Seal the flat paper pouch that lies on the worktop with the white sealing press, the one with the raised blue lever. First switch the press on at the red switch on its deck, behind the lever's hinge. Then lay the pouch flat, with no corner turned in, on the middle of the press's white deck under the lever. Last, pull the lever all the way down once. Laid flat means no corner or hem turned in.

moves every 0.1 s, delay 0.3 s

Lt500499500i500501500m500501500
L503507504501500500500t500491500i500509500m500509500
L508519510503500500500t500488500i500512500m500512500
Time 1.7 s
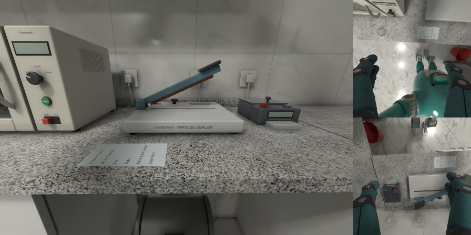C517 R539436303501600500400501499126t500425646i512574647m488574647e592403257 L441426300500600499600500501126t500575645i512426647m488426647e401404249

L513531517506500501500t500489500i500511500m500511500
L516539522508500501500t500491500i500511500m500511500
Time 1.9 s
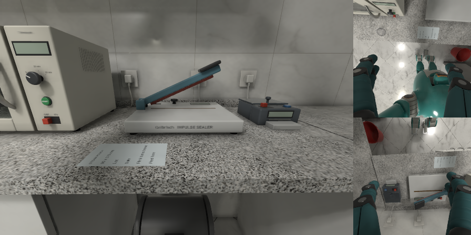C517 R539436303501600500400501499126t500425646i512574647m488574647e592403257 L441427300500600500600500501126t500574646i512427647m488427647e401404249

L518544523508500501500t500493500i500511500m500511500e499507508
L519545523508500501500t500494500i500511500m500511500e500508511
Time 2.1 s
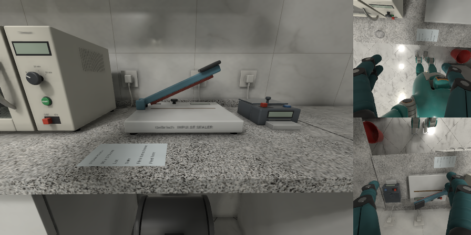C517 R539436303501600500400501499126t500425646i512574647m488574647e592403257 L444434304499600504600501501110t500564646i512437647m488437647e400405251

L519544523509501501500t500494500i500511500m500511500e500513517
L518544524509501501500t500494500i500511500m500511500
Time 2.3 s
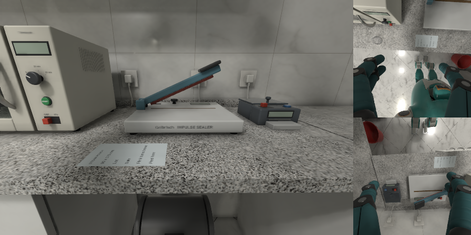C517 R539436303501600500400501499126t500425646i512574647m488574647e592403257 L448444310498599510600502502099t500560646i512443647m488443647e399407253

L518545525509500501500t500493500i500511500m500511500
L517543526509500501500t500492500i500505500m500505500
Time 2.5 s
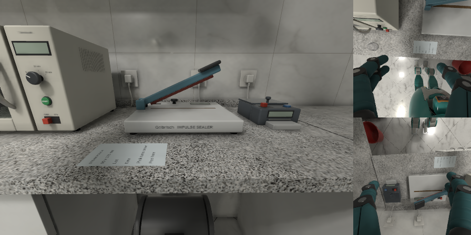C517 R539436302501600500400501499126t500425646i512574647m488574647e592403257 L453454315497599517600503501090t500556646i512450647m488450647e400410256

L516541529509500501500t500491500i500505500m500505500
L514540533509500501500t500491500i500504500m500504500
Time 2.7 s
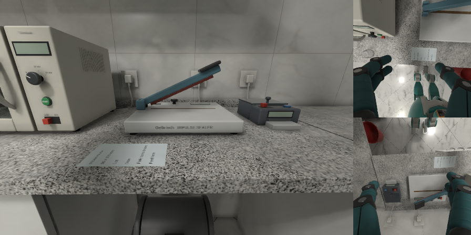C517 R539436303501600500400501499126t500425646i512574647m488574647e592403257 L457464321496597523600504501079t500552646i512456647m488456647e401412260

L510536538509501501500t500496500i500500499m500500499e516511520
L507532542510501501500t500494499i500508499m500508499
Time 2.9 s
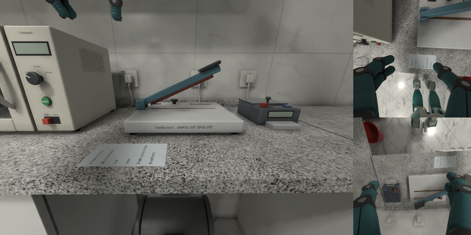C517 R539436303501600500400501499126t500425646i512574647m488574647e592403257 L460473327495595529600505502072t500548646i512458647m488458647e404415265

L504527545510500501500t500497500i500501500m500501500
L501523548509500501500t500492499i500506500m500506500
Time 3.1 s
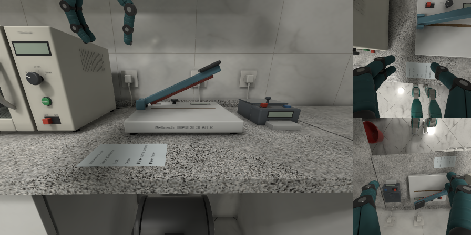C517 R539436303501600500400501499126t500425646i512574647m488574647e592403257 L463481335494593535600506501065t500543646i512461647m488461647e407417270

L498521550509501501500t500498500i500498500m500498500
L497520551509501501500e517518518
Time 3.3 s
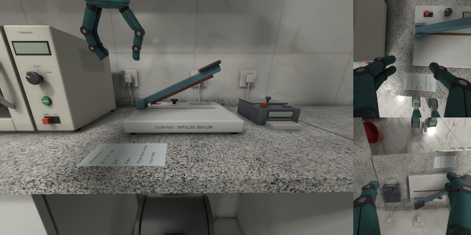C517 R539436303501600500400501499126t500425646i512574647m488574647e592403257 L464487345493591542600507502060t500541646i512464646m488464646e411421274

L496521549509500502500t500502500
L495522545507500503500
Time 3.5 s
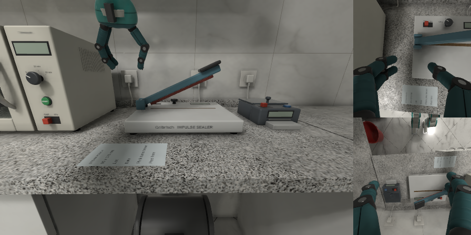C517 R539436303501600500400501499126t500425646i512574647m488574647e592403257 L464491353493589546600507502057t500538645i512464646m488464646e413423277

L494524542504501504500
L493523540503500505500
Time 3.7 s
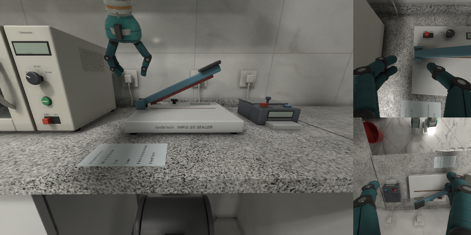C517 R539436303501600500400501499126t500425646i512574647m488574647e592403257 L463496364492586551600508501058t500538645i512463646m488463646e416427281

L494521534502500505500
L494517526501500504500
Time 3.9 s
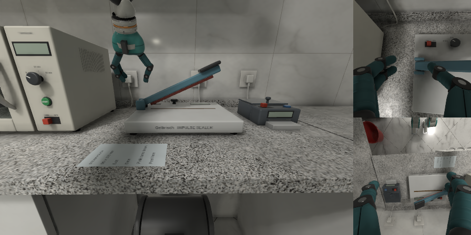C517 R539436303501600500400501499126t500425646i512574647m488574647e592403257 L462503376490583555599511501060t500539645i512462646m488462646e423436287

L496511516
L498504507501500501500
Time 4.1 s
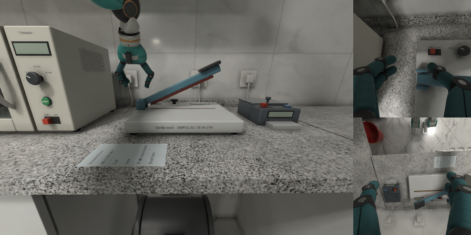C517 R539436303501600500400501499126t500425646i512574647m488574647e592403257 L460508384487582555599515501060t500539645i512462646m488462646e429442290

L499500502
hold
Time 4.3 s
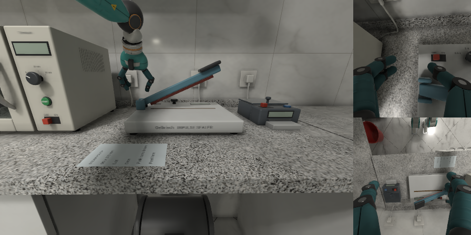C517 R539436303501600500400501499126t500425646i512574647m488574647e592403257 L459511387485582555599517501060t500539645i512462646m488462646e431446292

hold
hold
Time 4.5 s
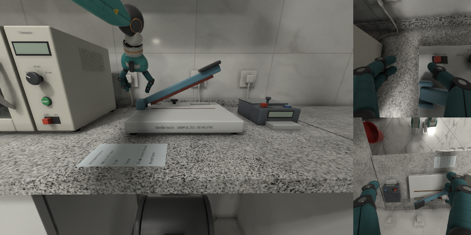C517 R539436303501600500400501499126t500425646i512574647m488574647e592403257 L459511388485582556599517501060t500539645i512462646m488462646e432446292

L499508504
L499516508
L499521510
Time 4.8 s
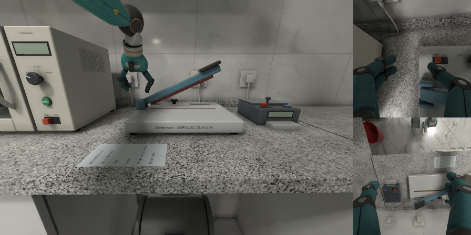C517 R539436303501600500400501499126t500425646i512574647m488574647e592403257 L459511388485582556599517501060t500539645i512462646m488462646e432446292

L500520510
L501518509
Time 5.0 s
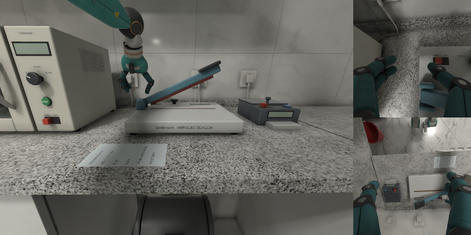C517 R539436303501600500400501499126t500425646i512574647m488574647e592403257 L459515390485582556599517501060t500539645i512462646m488462646e433450293

L504514507
L508509504
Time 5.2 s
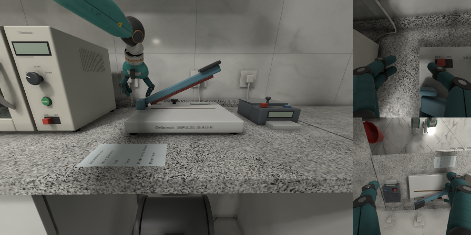C517 R539436303501600500400501499126t500425646i512574647m488574647e592403257 L458519392485582556599517501060t500539645i512462646m488462646e436454293

L511504501
L512500500
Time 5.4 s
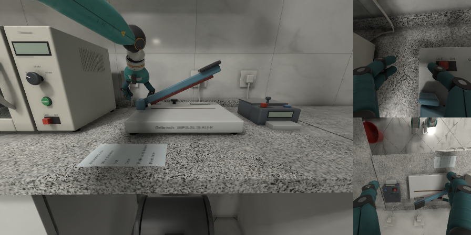C517 R539436303501600500400501499126t500425646i512574647m488574647e592403257 L459522393485582556599517501060t500539645i512462646m488462646e438457294

L512498499
L505488495
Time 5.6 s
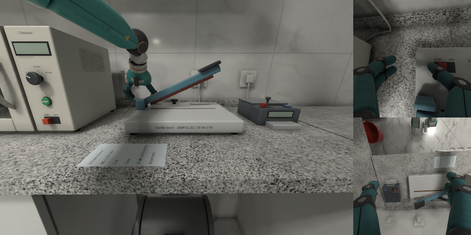C517 R539436303501600500400501499126t500425646i512574647m488574647e592403257 L461523394485582556599517501059t500538645i512462646m488462646e441459294

L496475490
L491467483
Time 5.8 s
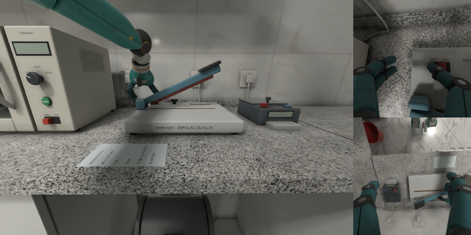C517 R539436303501600500400501499126t500425646i512574647m488574647e592403257 L464523393485582556599517501060t500539645i512462646m488462646e443459294

L491465475499500498500
L495464466499500496500e466456484
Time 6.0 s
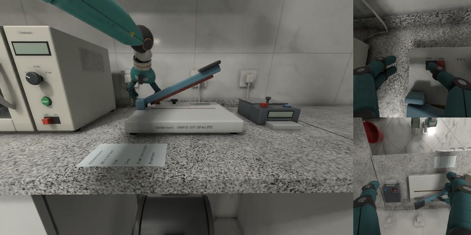C517 R539436303501600500400501499126t500425646i512574647m488574647e592403257 L463518391485581556598517501060t500539645i512462646m488462646e439453294

L498467460499499496500
L500476459498496495500
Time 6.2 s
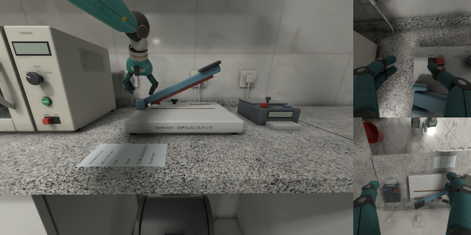C517 R539436303501600500400501499126t500425646i512574647m488574647e592403257 L462510386486582556599516501060t500539645i512462646m488462646e432445291

L502483462497492494500
L503491467496488494500
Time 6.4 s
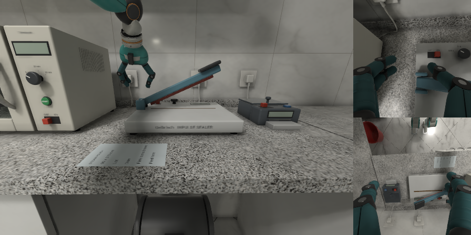C517 R539436303501600500400501499126t500425646i512574647m488574647e592403257 L461502378488582556599513502060t500539645i512462646m488462646e425435287

L504495470495484495500
L505499471495483495500
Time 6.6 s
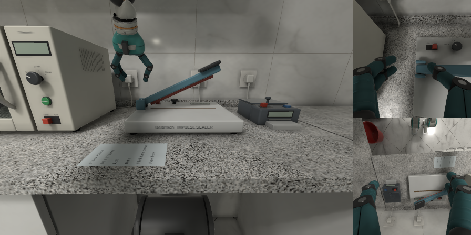C517 R539436303501600500400501499126t500425646i512574647m488574647e592403257 L462498369489583554599509507060t500539645i512462646m488462646e420430284

L505500470495483494500
L505501470494483494500
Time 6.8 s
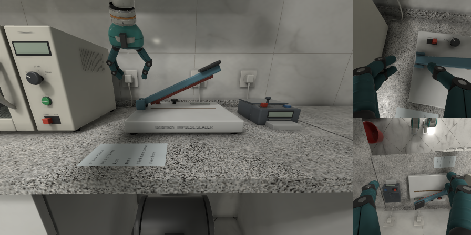C517 R539436303501600500400501499126t500425646i512574647m488574647e592403257 L463497363486585550598505518060t500539645i512462646m488462646e420428282

L505501471495483494500
L505501471495483495500e503490495
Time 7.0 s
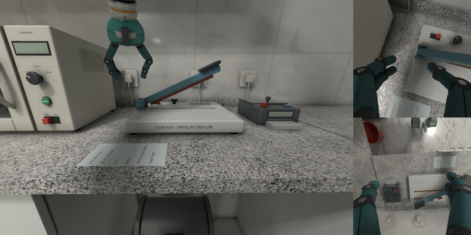C517 R539436303501600500400501499126t500425646i512574647m488574647e592403257 L464497356484588545595502531060t500539645i512462646m488462646e419426281

L505501471495483495500
L505501470495483494500
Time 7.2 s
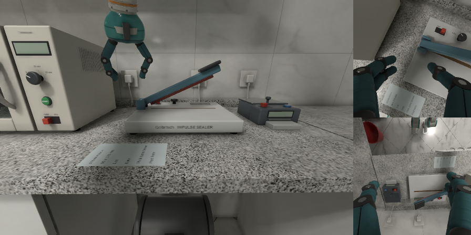C517 R539436303501600500400501499126t500425646i512574647m488574647e592403257 L465497349482590540590499543060t500539645i512462646m488462646e419424280

L504502470494483494500
L504503472494483494500
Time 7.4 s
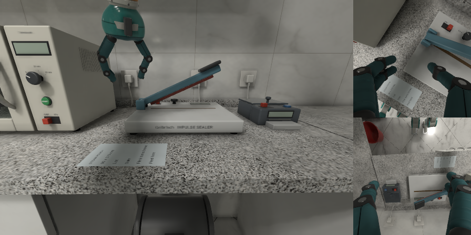C517 R539436303501600500400501499126t500425646i512574647m488574647e592403257 L466497344481591536586498552060t500539645i512462646m488462646e420423279

L505505473495483494500
L505507474495483495500
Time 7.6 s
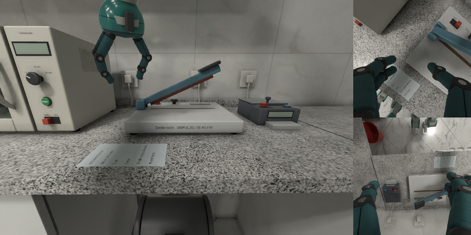C517 R539436303501600500400501499126t500425646i512574647m488574647e592403257 L467498336481594528576496565060t500539645i512462646m488462646e419421278

L504510476495483495500
L504513478495483494500
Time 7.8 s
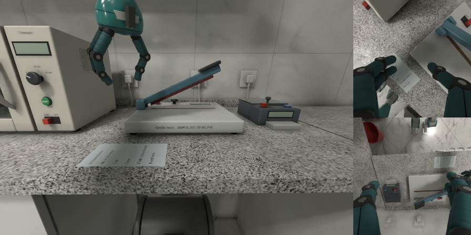C517 R539436303501600500400501499126t500425646i512574647m488574647e592403257 L468499329482596522566495575060t500539645i512462646m488462646e418421277

L503516479495483494500
L503519481495483495500e499502501
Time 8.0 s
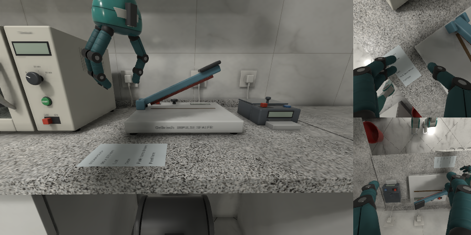C517 R539436303501600500400501499126t500425646i512574647m488574647e592403257 L469501324483597517556495583060t500539645i512462646m488462646e418421277

L503522483495483494500
L504524484495483494500
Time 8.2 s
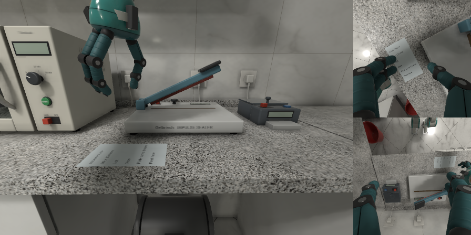C517 R539436303501600500400501499126t500425646i512574647m488574647e592403257 L470504319486598511544496590060t500539645i512462646m488462646e417422278

L503526485495483494500
L502526486495484494500
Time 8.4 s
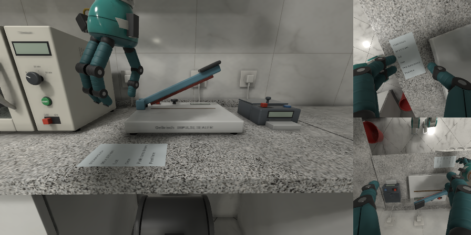C517 R539436303501600500400501499126t500425646i512574647m488574647e592403257 L471509315489599506532498595060t500539645i512462646m488462646e417422278

L502526487496484495500
L502526490497487496500
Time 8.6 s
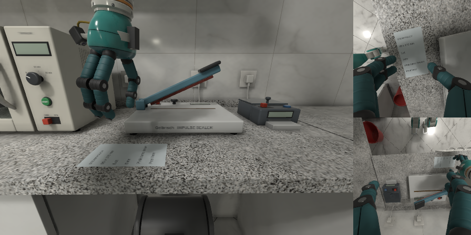C517 R539436303501600500400501499126t500425646i512574647m488574647e592403257 L472515311493600501519500598060t500539645i512462646m488462646e416425279

L501525493498492497500
L500524496498496498500
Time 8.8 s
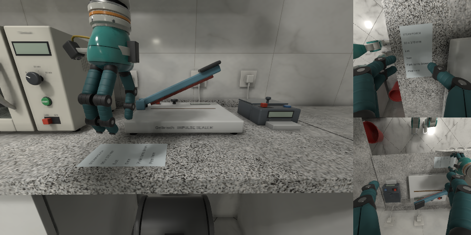C517 R539436303501600500400501499126t500425646i512574647m488574647e592403257 L472521308497600497507503600060t500539645i512462646m488462646e415428280

L501521498
L501512499
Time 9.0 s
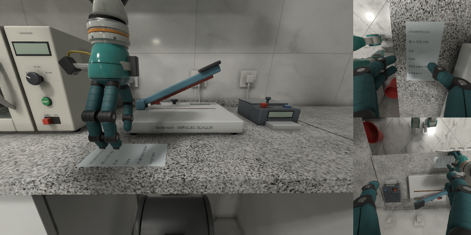C517 R539436303501600500400501499126t500425646i512574647m488574647e592403257 L473526307499600495500505600060t500539645i512462646m488462646e414431282

hold
hold
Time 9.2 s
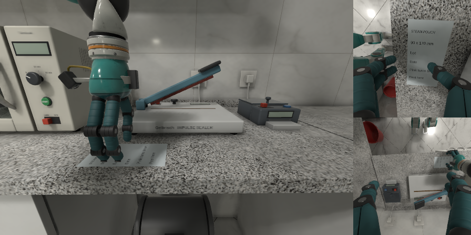C517 R539436303501600500400501499126t500425646i512574647m488574647e592403257 L473531306500600494499506600060t500539645i512462646m488462646e415433283

L499500500
L499503501
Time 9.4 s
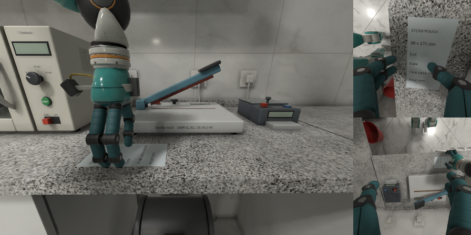C517 R539436303501600500400501499126t500425646i512574647m488574647e592403257 L473532306500600494499506600060t500539645i512462646m488462646e415434283

L499505501
L500505500
L500505500
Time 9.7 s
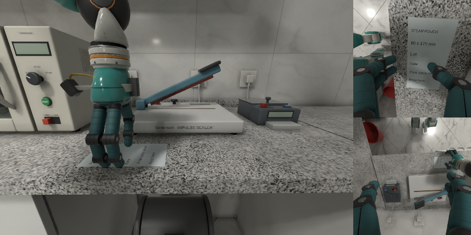C517 R539436303501600500400501499126t500425646i512574647m488574647e592403257 L473532306500600495499505600060t500539645i512462646m488462646e415434283

L499506500
L499506501
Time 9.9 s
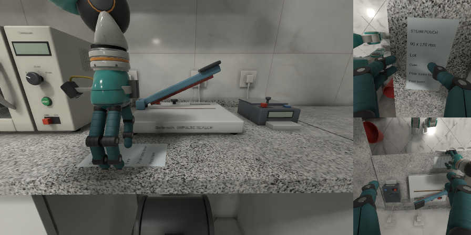C517 R539436303501600500400501499126t500425646i512574647m488574647e592403257 L473533306500600494499506600060t500539645i512462646m488462646e415435284

L500506501
L500500500
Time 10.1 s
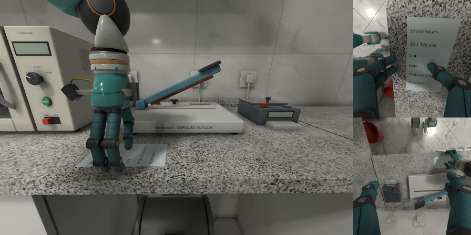C517 R539436303501600500400501499126t500425646i512574647m488574647e592403257 L473535306500600494499506600060t500539645i512462646m488462646e415435284

hold
hold
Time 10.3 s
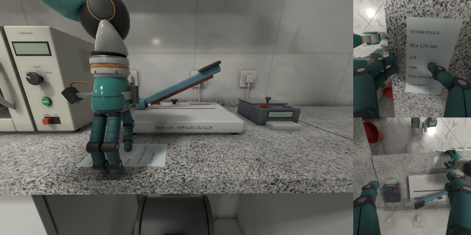C517 R539436303501600500400501499126t500425646i512574647m488574647e592403257 L472535306500600495499505600059t500538645i512462646m488462646e415436284

hold
hold
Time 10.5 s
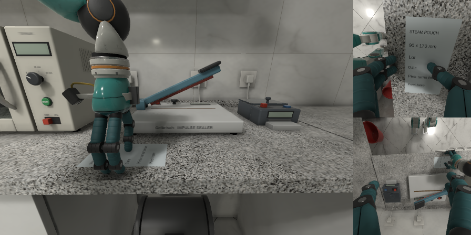C517 R539436303501600500400501499126t500425646i512574647m488574647e592403257 L472535306500600495499505600060t500539645i512462646m488462646e415436284

hold
L500501491
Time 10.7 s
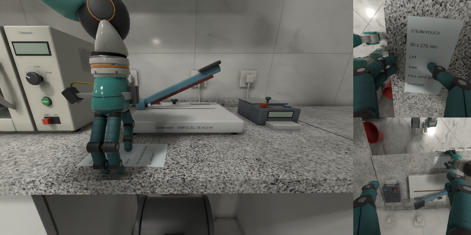C517 R539436303501600500400501499126t500425646i512574647m488574647e592403257 L472535306500600495499505600060t500539645i512462646m488462646e415436284

L500501481
L500501473
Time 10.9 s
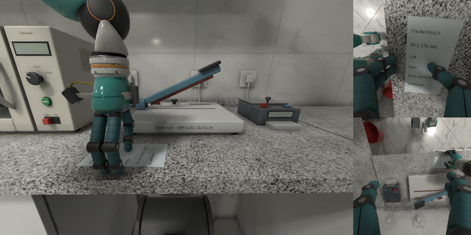C517 R539436303501600500400501499126t500425646i512574647m488574647e592403257 L472535306500600495499505600060t500539645i512462646m488462646e415436284

L500501471
L500501473
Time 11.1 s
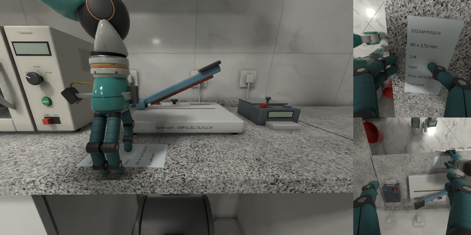C517 R539436303501600500400501499126t500425646i512574647m488574647e592403257 L473535304500600495499505600061t500540645i512462646m488462646e415435283

L499501478
L499501487
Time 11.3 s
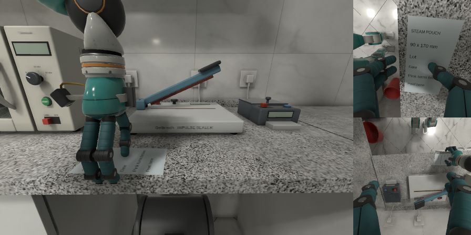C517 R539436303501600500400501499126t500425646i512574647m488574647e592403257 L473535298500600495499505600061t500540645i512462646m488462646e414433283

Lt500499501
hold
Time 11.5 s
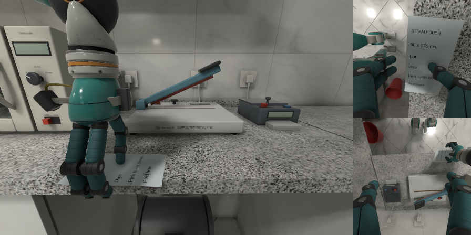C517 R539436303501600500400501499126t500425646i512574647m488574647e592403257 L473535292500600495499505600061t500540645i512462646m488462646e414432282

hold
L500501501504502500500
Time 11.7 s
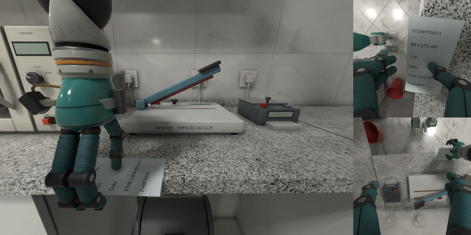C517 R539436303501600500400501499126t500425646i512574647m488574647e592403257 L473535290500600495499505600061t500540645i512462646m488462646e413432282

L500500502508504501500
L500501503512503501500
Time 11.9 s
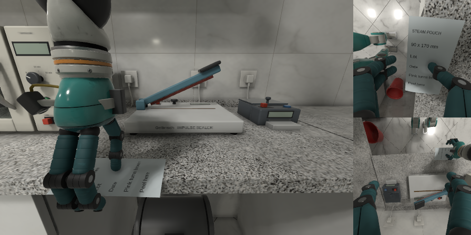C517 R539436303501600500400501499126t500425646i512574647m488574647e592403257 L473535290500600495499505600061t500540646i512462646m488462646e413432282

L500503503516501500500t500500499e510490499
L500505502518501499500
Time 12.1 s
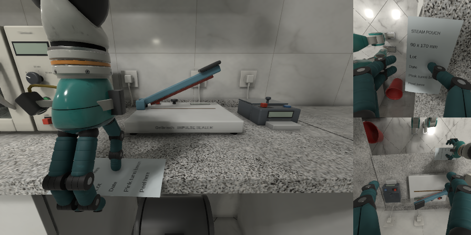C517 R539436303501600500400501499126t500425646i512574647m488574647e592403257 L472535290500600501502499600060t500539646i512462646m488462646e414430281

L500506502518501499500
L500507505517500500500
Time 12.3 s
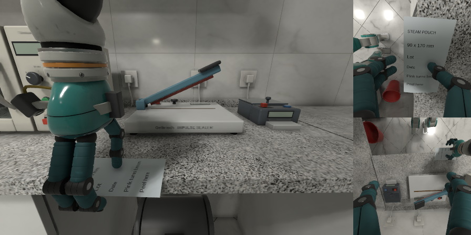C517 R539436303501600500400501499126t500425646i512574647m488574647e592403257 L473536292500599513503487599060t500539646i512462646m488462646e416428281

L500506509516500500500e509513509
L501501512512500499500e505508505
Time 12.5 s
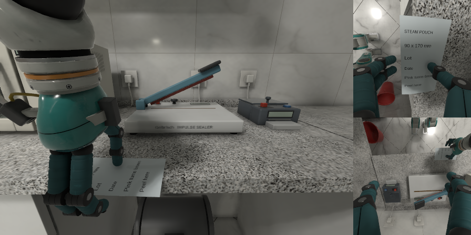C517 R539436303501600500400501499126t500425646i512574647m488574647e592403257 L473537292501596527504473596060t500539645i512462646m488462646e418429282

L501494512508500499500e500499500
L500486509e499490494
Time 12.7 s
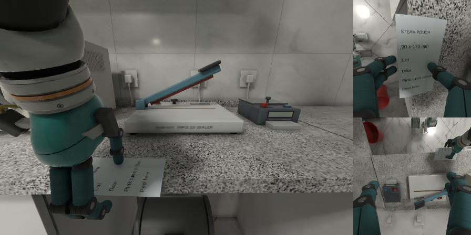C517 R539436303501600500400501499126t500425646i512574647m488574647e592403257 L473538294500593536503464593060t500539645i512462646m488462646e419431283

L500480505
L501480505
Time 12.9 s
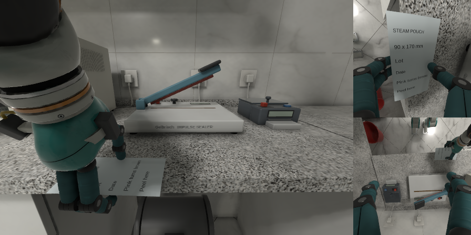C517 R539436303501600500400501499126t500425646i512574647m488574647e592403257 L473537297501590544503456590060t500539645i512462646m488462646e420432284

L501483507
L500490506
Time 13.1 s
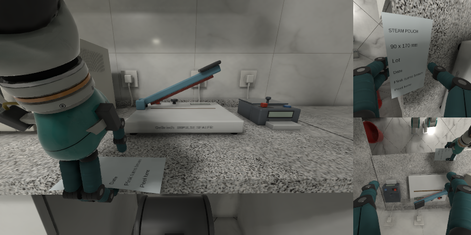C517 R539436302501600500400501499126t500425646i512574647m488574647e592403257 L473533299501589545503455589060t500539645i512462646m488462646e419429282

L500496502
hold
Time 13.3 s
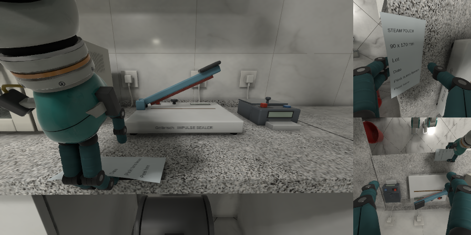C517 R539436303501600500400501499126t500425646i512574647m488574647e592403257 L473529300501589545503455589060t500539645i512462646m488462646e418426280

hold
Lt500490500i500509500m500509500
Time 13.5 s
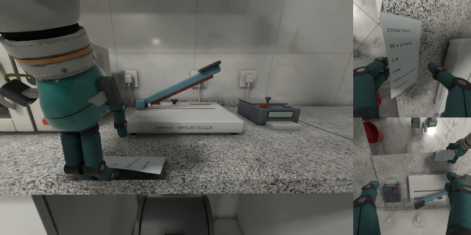C517 R539436303501600500400501499126t500425646i512574647m488574647e592403257 L473528300501589545503455589060t500539645i512462646m488462646e417425280

Lt500483502i500514501m500514501
Lt500474496i500514501m500514501
Lt500474494i500514500m500514500
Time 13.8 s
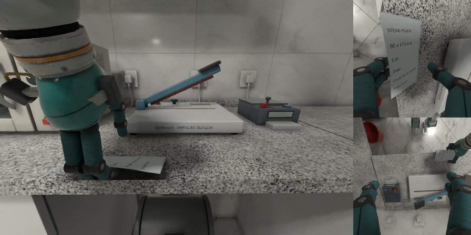C517 R539436303501600500400501499126t500425646i512574647m488574647e592403257 L473528300501589545503455589060t500539645i512462646m488462646e417425280

Lt500474492i500511500m500511500
Lt500478492
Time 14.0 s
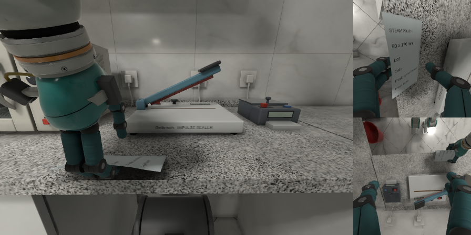C517 R539436303501600500400501499126t500425646i512574647m488574647e592403257 L473528300501589545503455589041t500528646i512470647m488470647e417425280

hold
Lt500491496
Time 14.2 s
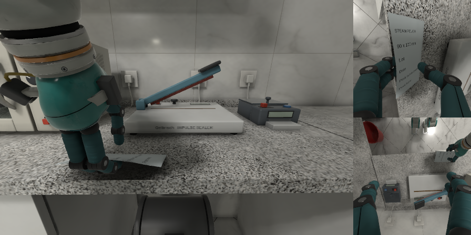C517 R539436303501600500400501499126t500425646i512574647m488574647e592403257 L473528300501589545503455589017t500511642i512478647m488478647e417425280

hold
hold
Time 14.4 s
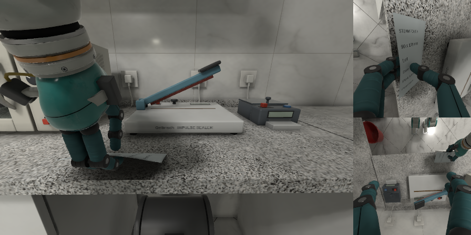C517 R539436303501600500400501499126t500425646i512574647m488574647e592403257 L473528300501589545503455589000t500498638i512482647m488482647e417425280

hold
L504492505501505500500
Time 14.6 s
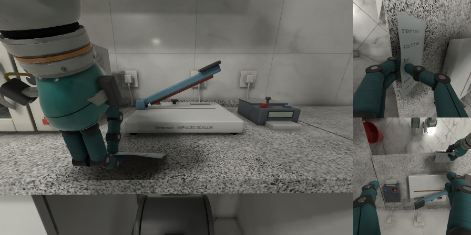C517 R539436303501600500400501499126t500425646i512574647m488574647e592403257 L473528300501589545503455589000t500493635i512483647m488483647e417425280

L508484510502510500500e496488491
L511477515502514499500e493483486
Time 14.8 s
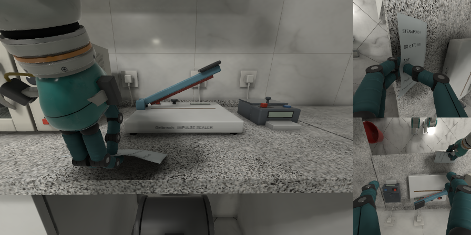C517 R539436303501600500400501499126t500425646i512574647m488574647e592403257 L473528300501589545503455589000t500492635i512483647m488483647e417425280

L514474517502517499500e491483485
L515475520502518499500e493487487
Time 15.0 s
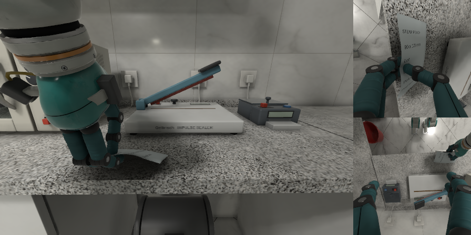C517 R539436303501600500400501499126t500425646i512574647m488574647e592403257 L474526302504589546508454589000t500492635i512483647m488483647e417422278

L516479522502518499500e496491491
L517483524502519499500e498495495
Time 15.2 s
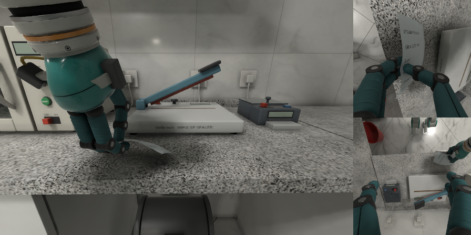C517 R539436303501600500400501499126t500425646i512574647m488574647e592403257 L477520306509588546518453586000t500492635i512483647m488483647e415418274

L518486525502519499500e501497498
L519492526501519499500e505501503
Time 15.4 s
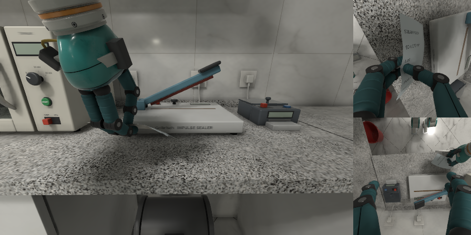C517 R539436303501600500400501499126t500425646i512574647m488574647e592403257 L481515310516587546529452583000t500492635i512483647m488483647e414417273

L520495527501519499500e506505507
L520497529502518498500e506511511
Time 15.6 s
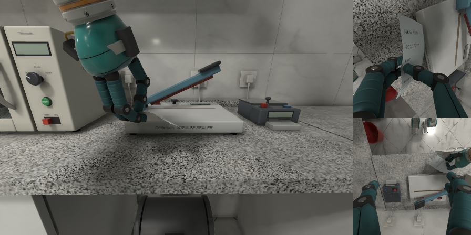C517 R539436303501600500400501499126t500425646i512574647m488574647e592403257 L485512315523587544540450577000t500492635i512483647m488483647e414416272

L521499529502518498500
L521500529502519499500
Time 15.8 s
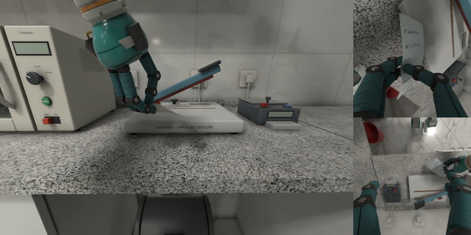C517 R539436303501600500400501499126t500425646i512574647m488574647e592403257 L488510320528586542548450572000t500492635i512483647m488483647e415416273

L520500529502520499500
L517501527501519499500
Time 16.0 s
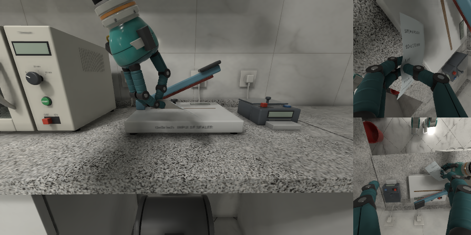C517 R539436302501600500400501499126t500425646i512574647m488574647e592403257 L492510326535586538556448564000t500492635i512483647m488483647e417418275

L514502524501519498500
L509503517502519497500
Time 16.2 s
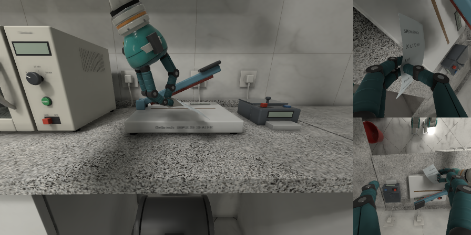C517 R539436303501600500400501499126t500425646i512574647m488574647e592403257 L498510334542585532566447553000t500492635i512483647m488483647e417428281

L503505512502519497500
L500505509502518497500
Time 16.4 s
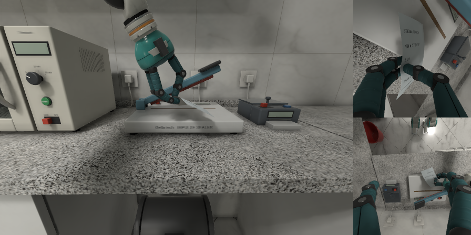C517 R539436303501600500400501499126t500425646i512574647m488574647e592403257 L502510339547584526573446543000t500492635i512483647m488483647e417436285

L500506509501518497500
L501506509501518497500
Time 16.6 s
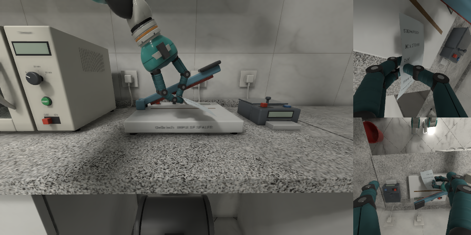C517 R539436303501600500400501499126t500425646i512574647m488574647e592403257 L504511343552583520577444532000t500492635i512483647m488483647e416443287

L500506510501517497500
L500506513501513497500
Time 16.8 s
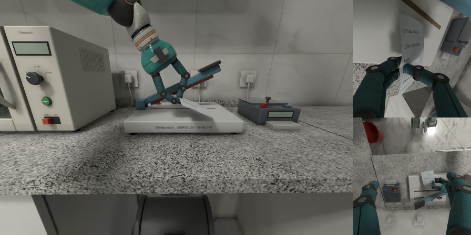C517 R539436303501600500400501499126t500425646i512574647m488574647e592403257 L503512345556582513579442521000t500492635i512483647m488483647e416450289

L500507516501507498500
L500508521501503500500
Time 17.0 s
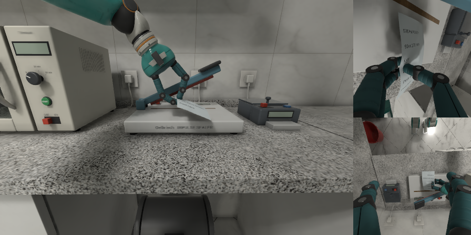C517 R539436303501600500400501499126t500425646i512574647m488574647e592403257 L504513346559580506580440510000t500492635i512483647m488483647e418456291

L500507524
L501507523
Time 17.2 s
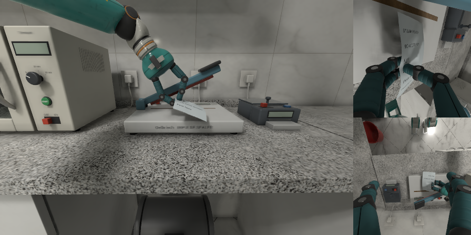C517 R539436303501600500400501499126t500425646i512574647m488574647e592403257 L504514349561579501579439504000t500492635i512483647m488483647e420458291

L500506520
L500504512
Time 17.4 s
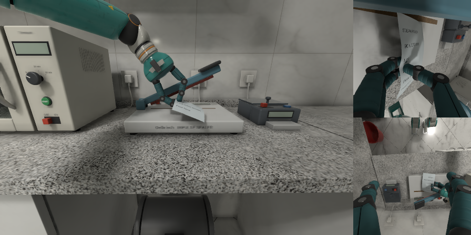C517 R539436303501600500400501499126t500425646i512574647m488574647e592403257 L503516354561579500579439501000t500492635i512483647m488483647e427462293

L500501504
hold
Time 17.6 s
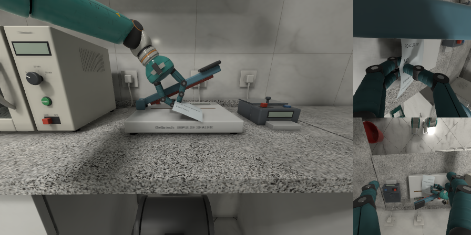C517 R539436303501600500400501499126t500425646i512574647m488574647e592403257 L503518359561579500579439501000t500492635i512483647m488483647e433465294

hold
Rt500508500i500492500m500492500 L504500500503500506500t500527510i500497500m500497500
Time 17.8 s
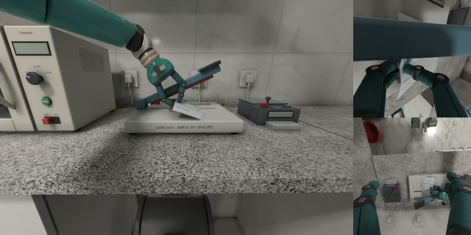C517 R539436303501600500400501499126t500425646i512574647m488574647e592403257 L503519361561579500579439502000t500492635i512483647m488483647e434465294

Rt500512500i500488500m500488500 L508500500505500513500t500535510i500489499m500489499
Rt500511500i500489500m500489500 L511499499505499516500t500540509i500481500m500481500
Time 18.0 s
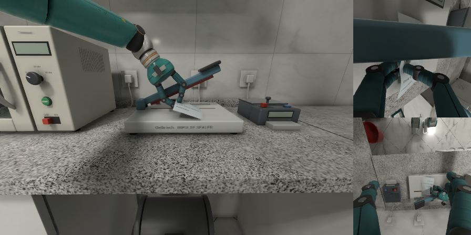C517 R539436303501600500400501499126t500425646i512574647m488574647e592403257 L503519361561579500579439501000t500492635i512483647m488483647e435465294

Rt500503501i500499500m500499500 L511500499505499517500t500535503i500475500m500475500
Rt500512502i500491502m500491502 L509501500505498518500t500532501i500472500m500472500
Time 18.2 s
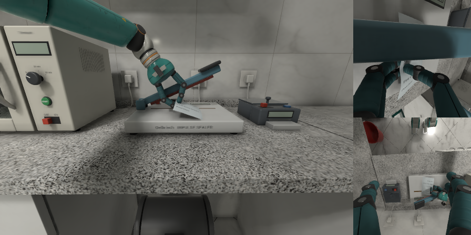C517 R539436303501600500400501499123t500429646i512569647m488569647e592403257 L505519361556583502583444500004t500503640i512482647m488482647e437462294

Rt500500499i500498499m500498499 L508502500505498518500t500528499i500473499m500473499
Rt500500498 L506503500505498516500t500519499i500481499m500481499
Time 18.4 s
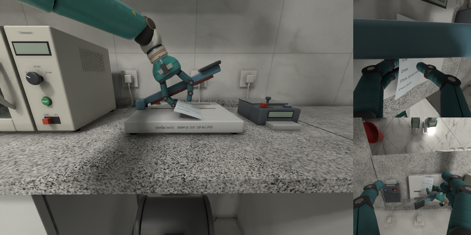C517 R539436303501600500400501499108t500437646i512562647m488562647e592403257 L506519361545589506589455498039t500528646i512471647m488471647e442458294

Rt500499499i500500499m500500499 L504503499505498515500
Rt500516501i500489501m500489501 L500502500505498513500
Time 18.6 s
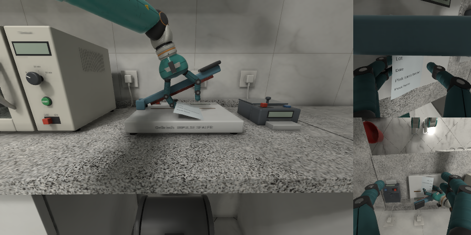C517 R539436303501600500400501499103t500440647i512560648m488560648e592403257 L508519361533594510594467498075t500547646i512455647m488455647e449456294

Rt500501500i500501500m500501500 L499499500504498510500
Rt500497499 L497489498502499506500
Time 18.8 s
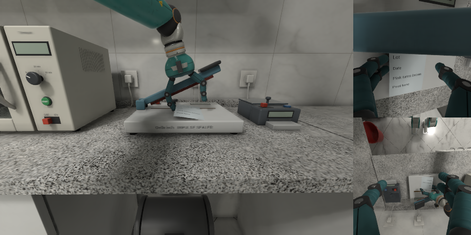C517 R539436303501600500400501499104t500438646i512559647m488559647e592403257 L509520361521597513598479499099t500559646i512443647m488443647e454454293

L495478495502499504500e496476495
L490473486504499503500e479464495
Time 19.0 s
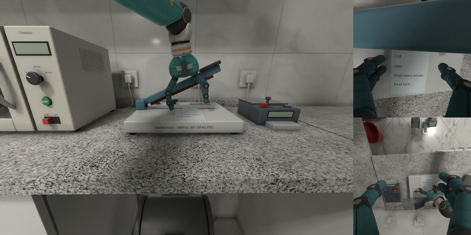C517 R539436303501600500400501499092t500446647i512555647m488555647e592403257 L509521361512598517599488499103t500561645i512441646m488441646e457453292

R499501501 L485473476504499503500e467460493
R496510507501500500500 L479475468504499503500e462458489
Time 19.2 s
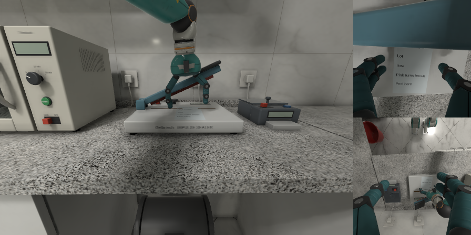C517 R539436303501600500400501499100t500441646i512558647m488558647e592403257 L508517361508598519600492500103t500561645i512440646m488441646e456448291

R493519515 L476476464505499503500e462456483
R491527523502500500500 L473476463505500503500
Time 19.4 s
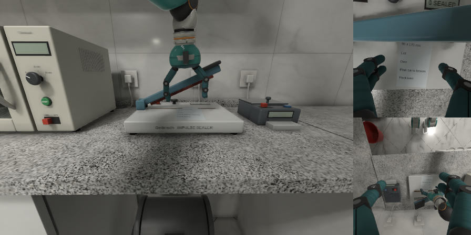C517 R539436303501600500400501499103t500439645i512560647m488560647e592403257 L505511357505597522600494500103t500561645i512440646m488441646e449439290

R488532528503500500500 L471476465503500503500
R488537530503500500500 L467478469499499502500
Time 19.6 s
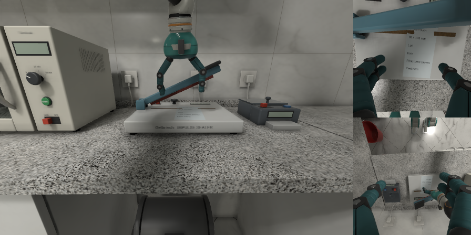C517 R538439305501600501400501500104t500439645i512560647m488560647e591404259 L501505350503596526600497501104t500561645i512440646m488441646e441429287

R487536530503500501500 L464477474495500501500
R487535530503500501500 L461477478493500500500
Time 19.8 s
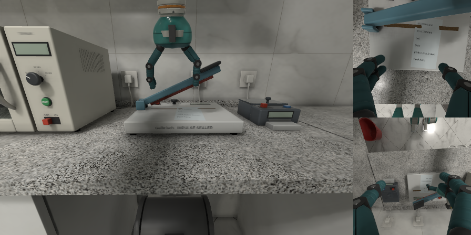C517 R535446310501600502400501500104t500439645i512560647m488560647e589406263 L495500342501595531600499501104t500561645i512440646m488441646e433422282

R487535530504500500500 L459476481493500500500
R486535530504500500500 L458477482494500500500
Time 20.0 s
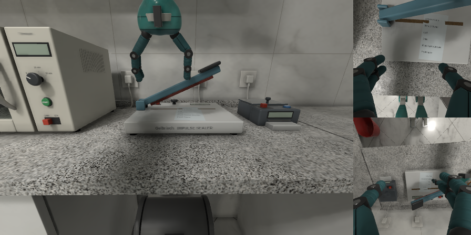C517 R533454317501600504400501499104t500439645i512560647m488560647e587409267 L487495336500595530600500502104t500561645i512440646m488441646e424418278

R485535530503500500500 L458478482494501501500e468494478
R483534530503500501500 L459478482493501501500
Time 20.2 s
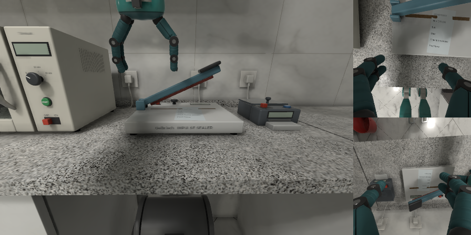C517 R530462324500600506400500499104t500439645i512560647m488560647e584412271 L478490331500597525600499502104t500561645i512440646m488441646e416417273

R482533530504500501500 L459477482493500500500
R481532530504500500500 L459477483494500500500
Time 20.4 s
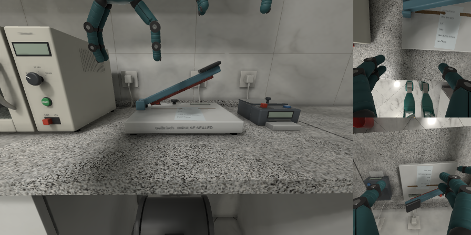C517 R527470330501600508400501499104t500439645i512560647m488560647e580415276 L469484327500598522600499501104t500561645i512440646m488441646e408415268

R479532530503500500500 L460478483495500501500
R478531529503500500500 L468483487495500501500
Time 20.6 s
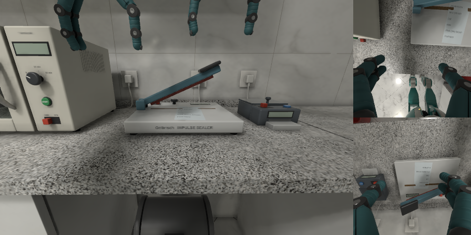C517 R523477337500599510400500499104t500439645i512560647m488560647e576419280 L460479323500599517600500501104t500561645i512440646m488441646e401415263

R479530528504500501500 L478488491496500500500
R483523522 L489494496
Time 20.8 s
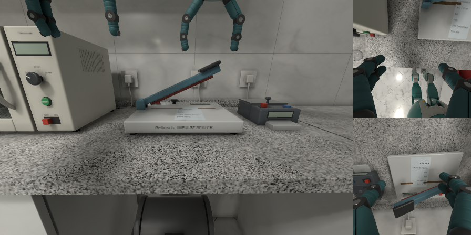C517 R518484343500599513400500499104t500439645i512560647m488560647e569424284 L451474319500599513600499501104t500561645i512440646m488441646e395416258

R488515515502500500500
R493507508
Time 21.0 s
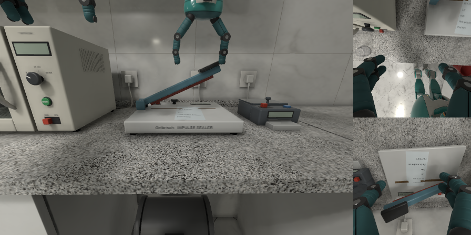C517 R513491350500599515400500499104t500439645i512560647m488560647e563429287 L444471316500599510600500501104t500561645i512440646m488441646e392417256

hold
L500500500
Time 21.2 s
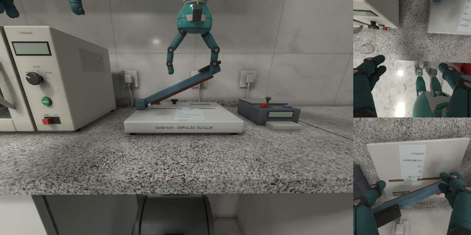C517 R510496354500599516400500499104t500439645i512560647m488560647e559433289 L442470315500600509600499501104t500561645i512440646m488441646e391417255

R501500500
hold
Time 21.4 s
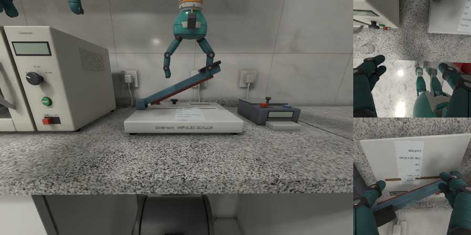C517 R509497356500599517400500499104t500439645i512560647m488560647e558433289 L442470315500600509600500501104t500561645i512440646m488441646e391417255

hold
R502491502504500503500
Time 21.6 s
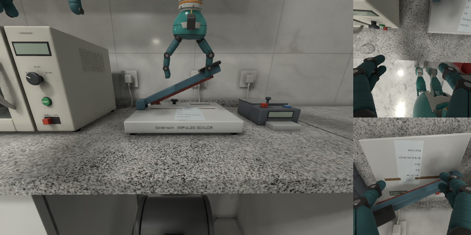C517 R509497356500599517400500499104t500439645i512560647m488560647e558433289 L442470315500600509600500501104t500561645i512440646m488441646e391417255

R504480505509500505500
R506471506513500507500e524478489
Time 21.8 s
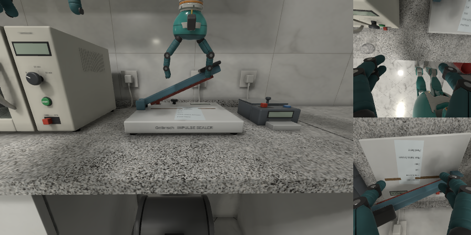C517 R509497356500599517400500499104t500439645i512560647m488560647e558433289 L442470315500600509600500501104t500561645i512440646m488441646e391417255

R507469509515500508500e525479487 Le501497498
R505470518512500507500
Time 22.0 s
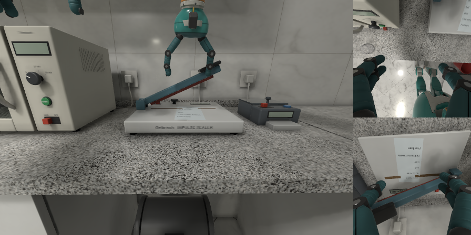C517 R510493357496597524400496499104t500439645i512560647m488560647e562430288 L442470315500600509600500501104t500561645i512440646m488441646e391417255

R503475527509500505500
R501487532
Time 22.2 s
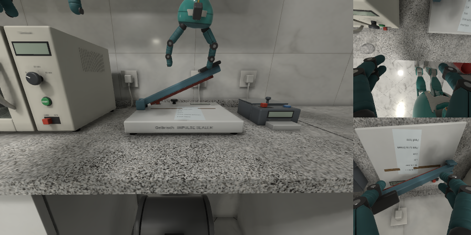C517 R511486359490593534400491498104t500439645i512560647m488560647e568425285 L442470315500600509600500501104t500561645i512440646m488441646e391416255

R501498532
R505512521
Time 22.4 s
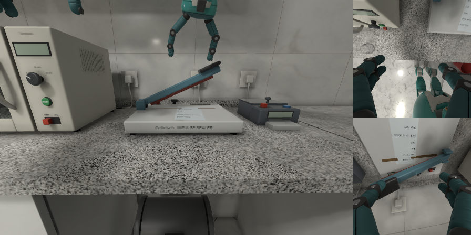C517 R512480365487590541401487497104t500439645i512560647m488560647e568425285 L442470315500600509600500501104t500561645i512440646m488441646e392416255

R511523508501500500500
R516528501
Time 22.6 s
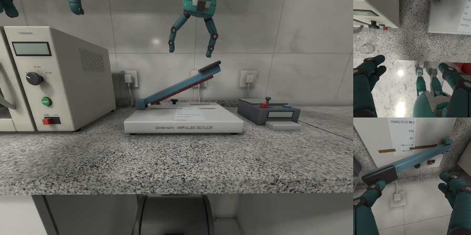C517 R512479372486590541401486497104t500439645i512560647m488560647e564429287 L442470315500600509600500501104t500561645i512440646m488441646e392416255

R517530500
R515533501
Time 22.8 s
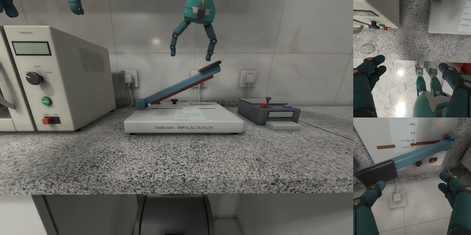C517 R514484374486590541401486497104t500439645i512560647m488560647e565431288 L442470315500600509600500501104t500561645i512440646m488441646e392416255

R514533501
R511531501
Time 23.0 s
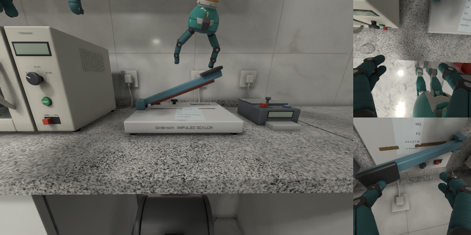C517 R517490374486590542401486497103t500440645i512560647m488560647e569433289 L442470315500600509600500501104t500561645i512440646m488441646e392416255

R509528501
R507523500t500498500
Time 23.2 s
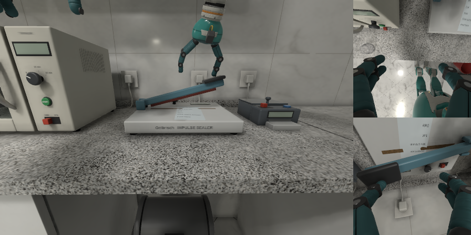C517 R520497374487590542401487497103t500440645i512560647m488560647e572436289 L442470315500600509600500501104t500561645i512440646m488441646e392416255

R505518500
R503514500500501501500t500497500
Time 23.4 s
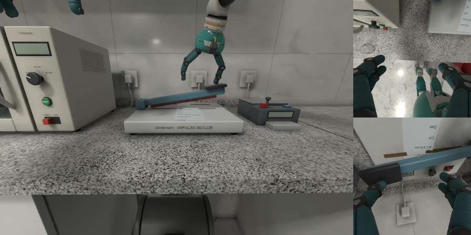C517 R522503374487590542401487497103t500440645i512560647m488560647e573438290 L442470315500600509600500501104t500561645i512440646m488441646e392416255

R502511501
R502509500t500497500
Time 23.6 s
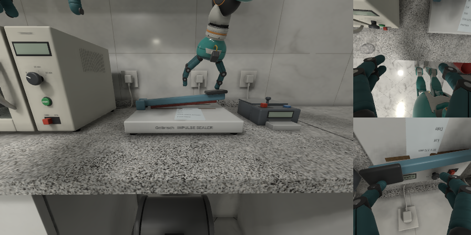C517 R523507374487590542401487497103t500440646i512560647m488560647e574439290 L442470315500600509600500501104t500561645i512440646m488441646e392416255

R502510500
R502510501
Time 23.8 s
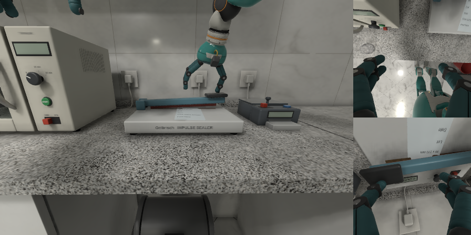C517 R524509374487590542401486498103t500439646i512560647m488560647e575440290 L442470315500600509600500501104t500561645i512440646m488441646e392416255

R501510501
R501508500
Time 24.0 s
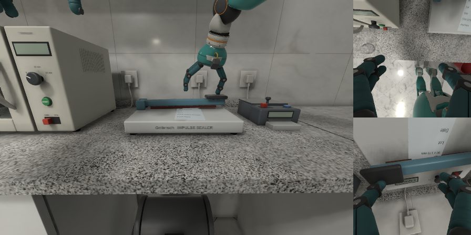C517 R524511374487590542401486498104t500439646i512560647m488560647e575441291 L442470315500600509600500501104t500561645i512440646m488441646e392416255

hold
hold
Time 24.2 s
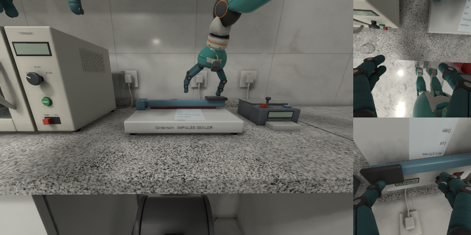C517 R524512375487589543401487498104t500438646i512560647m488560647e575441291 L442470315500600509600500501104t500561645i512440646m488441646e392416255

hold
R499495500
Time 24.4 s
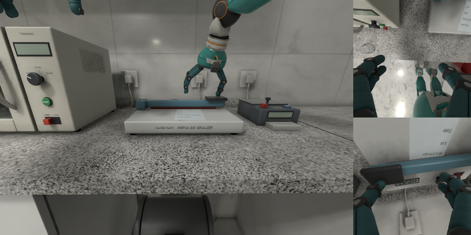C517 R524512375487589543401487497104t500438646i512560647m488560647e575441291 L442470315500600509600500501104t500561645i512440646m488441646e392416255

R496481500
R492469500
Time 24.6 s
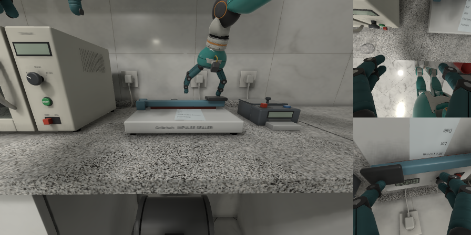C517 R524512375488589543401488497104t500439646i512560647m488560647e574441291 L442470315500600509600500501104t500561645i512440646m488441646e392416255

R490464499
R487464499t500501500
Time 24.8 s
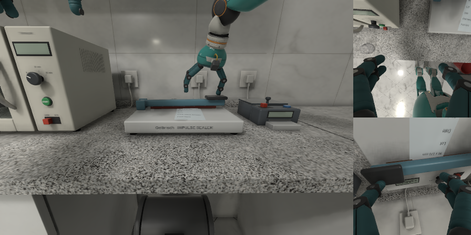C517 R523508374488590542401487498106t500437646i512560647m488560647e574440290 L442470315500600509600500501104t500561645i512440646m488441646e392416255

R485465500
R483464499t500502500
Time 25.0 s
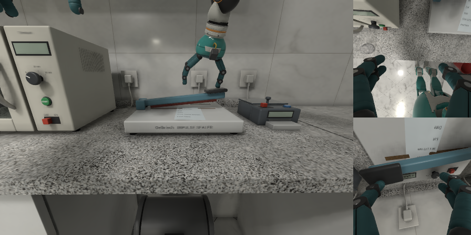C517 R522500374487590542401487498106t500437646i512560647m488560647e573437290 L442470315500600509600500501104t500561645i512440646m488441646e392416255

R482462497
R487466488t500502500e494480491
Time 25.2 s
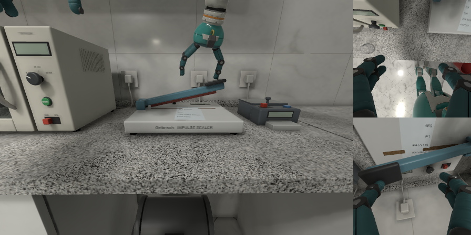C517 R519493374487590542401487498106t500437645i512560647m488560647e570434289 L442470315500600509600500501104t500561645i512440646m488441646e392416255

R496473477
R508483465
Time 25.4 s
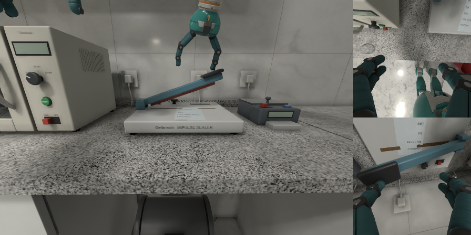C517 R515484374487590542401486498104t500438645i512560647m488560647e566431288 L442470315500600509600500501104t500561645i512440646m488441646e392416255

R518493456
R523499452t500499500
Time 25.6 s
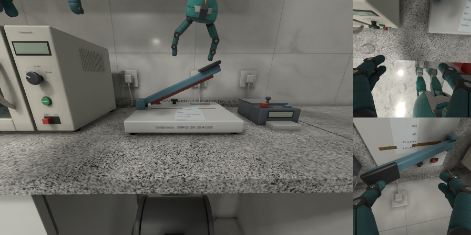C517 R514478369487590542401486498103t500439645i512560647m488560647e568426285 L442470315500600509600500501104t500561645i512440646m488441646e392416255

R522500453499499500500
R517500462
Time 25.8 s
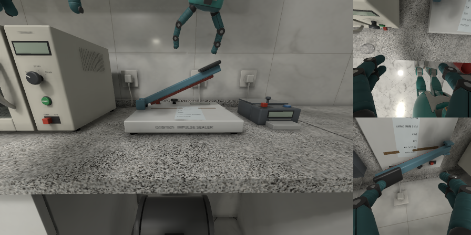C517 R517476360486589543401486498103t500440645i512560647m488560647e577420280 L442469315500600509600500501104t500561645i512440646m488441646e392416255

R512500473
R506500486
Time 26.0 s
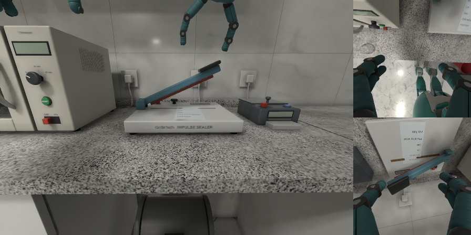C517 R521476352486589543401486498104t500439645i512560647m488560647e582418277 L442469315500600509600500501104t500561645i512440646m488441646e392416255

hold
hold
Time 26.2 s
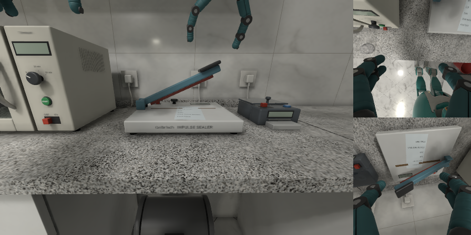C517 R525476343486589542401486497104t500439645i512560647m488560647e592416271 L442469315500600509600500501104t500561645i512440646m488441646e392416255

hold
hold
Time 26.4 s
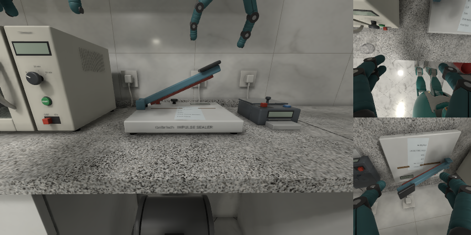C517 R526476342486590542401486497104t500439645i512560647m488560647e592416270 L442470315500600509600500501104t500561645i512440646m488441646e392416255

hold
hold
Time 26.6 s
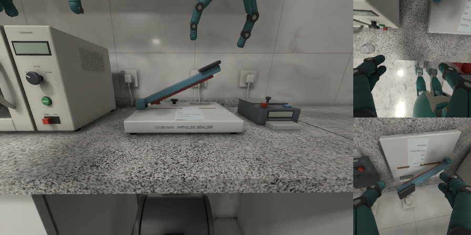C517 R526476342486590542401486497104t500439645i512560647m488560647e592416270 L442470315500600509600500501104t500561645i512440646m488441646e392416255

hold
hold
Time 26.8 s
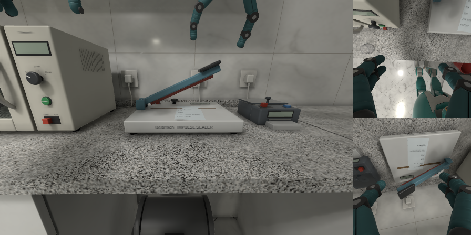C517 R526476342486590542401486497104t500439645i512560647m488560647e592416270 L442470315500600509600500501104t500561645i512440646m488441646e392416255

hold
hold
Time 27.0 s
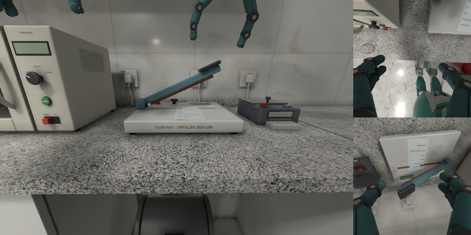C517 R526476342486590542401486497104t500439645i512560647m488560647e592416270 L442470315500600509600500501104t500561645i512440646m488441646e392416255

hold
hold
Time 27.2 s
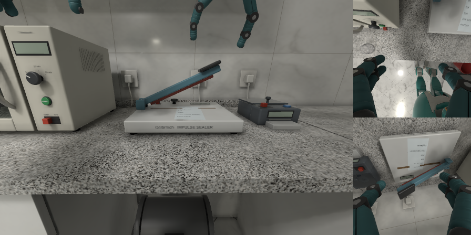C517 R526476342486590542401486497104t500439645i512560647m488560647e592416270 L442470315500600509600500501104t500561645i512440646m488441646e392416255

done
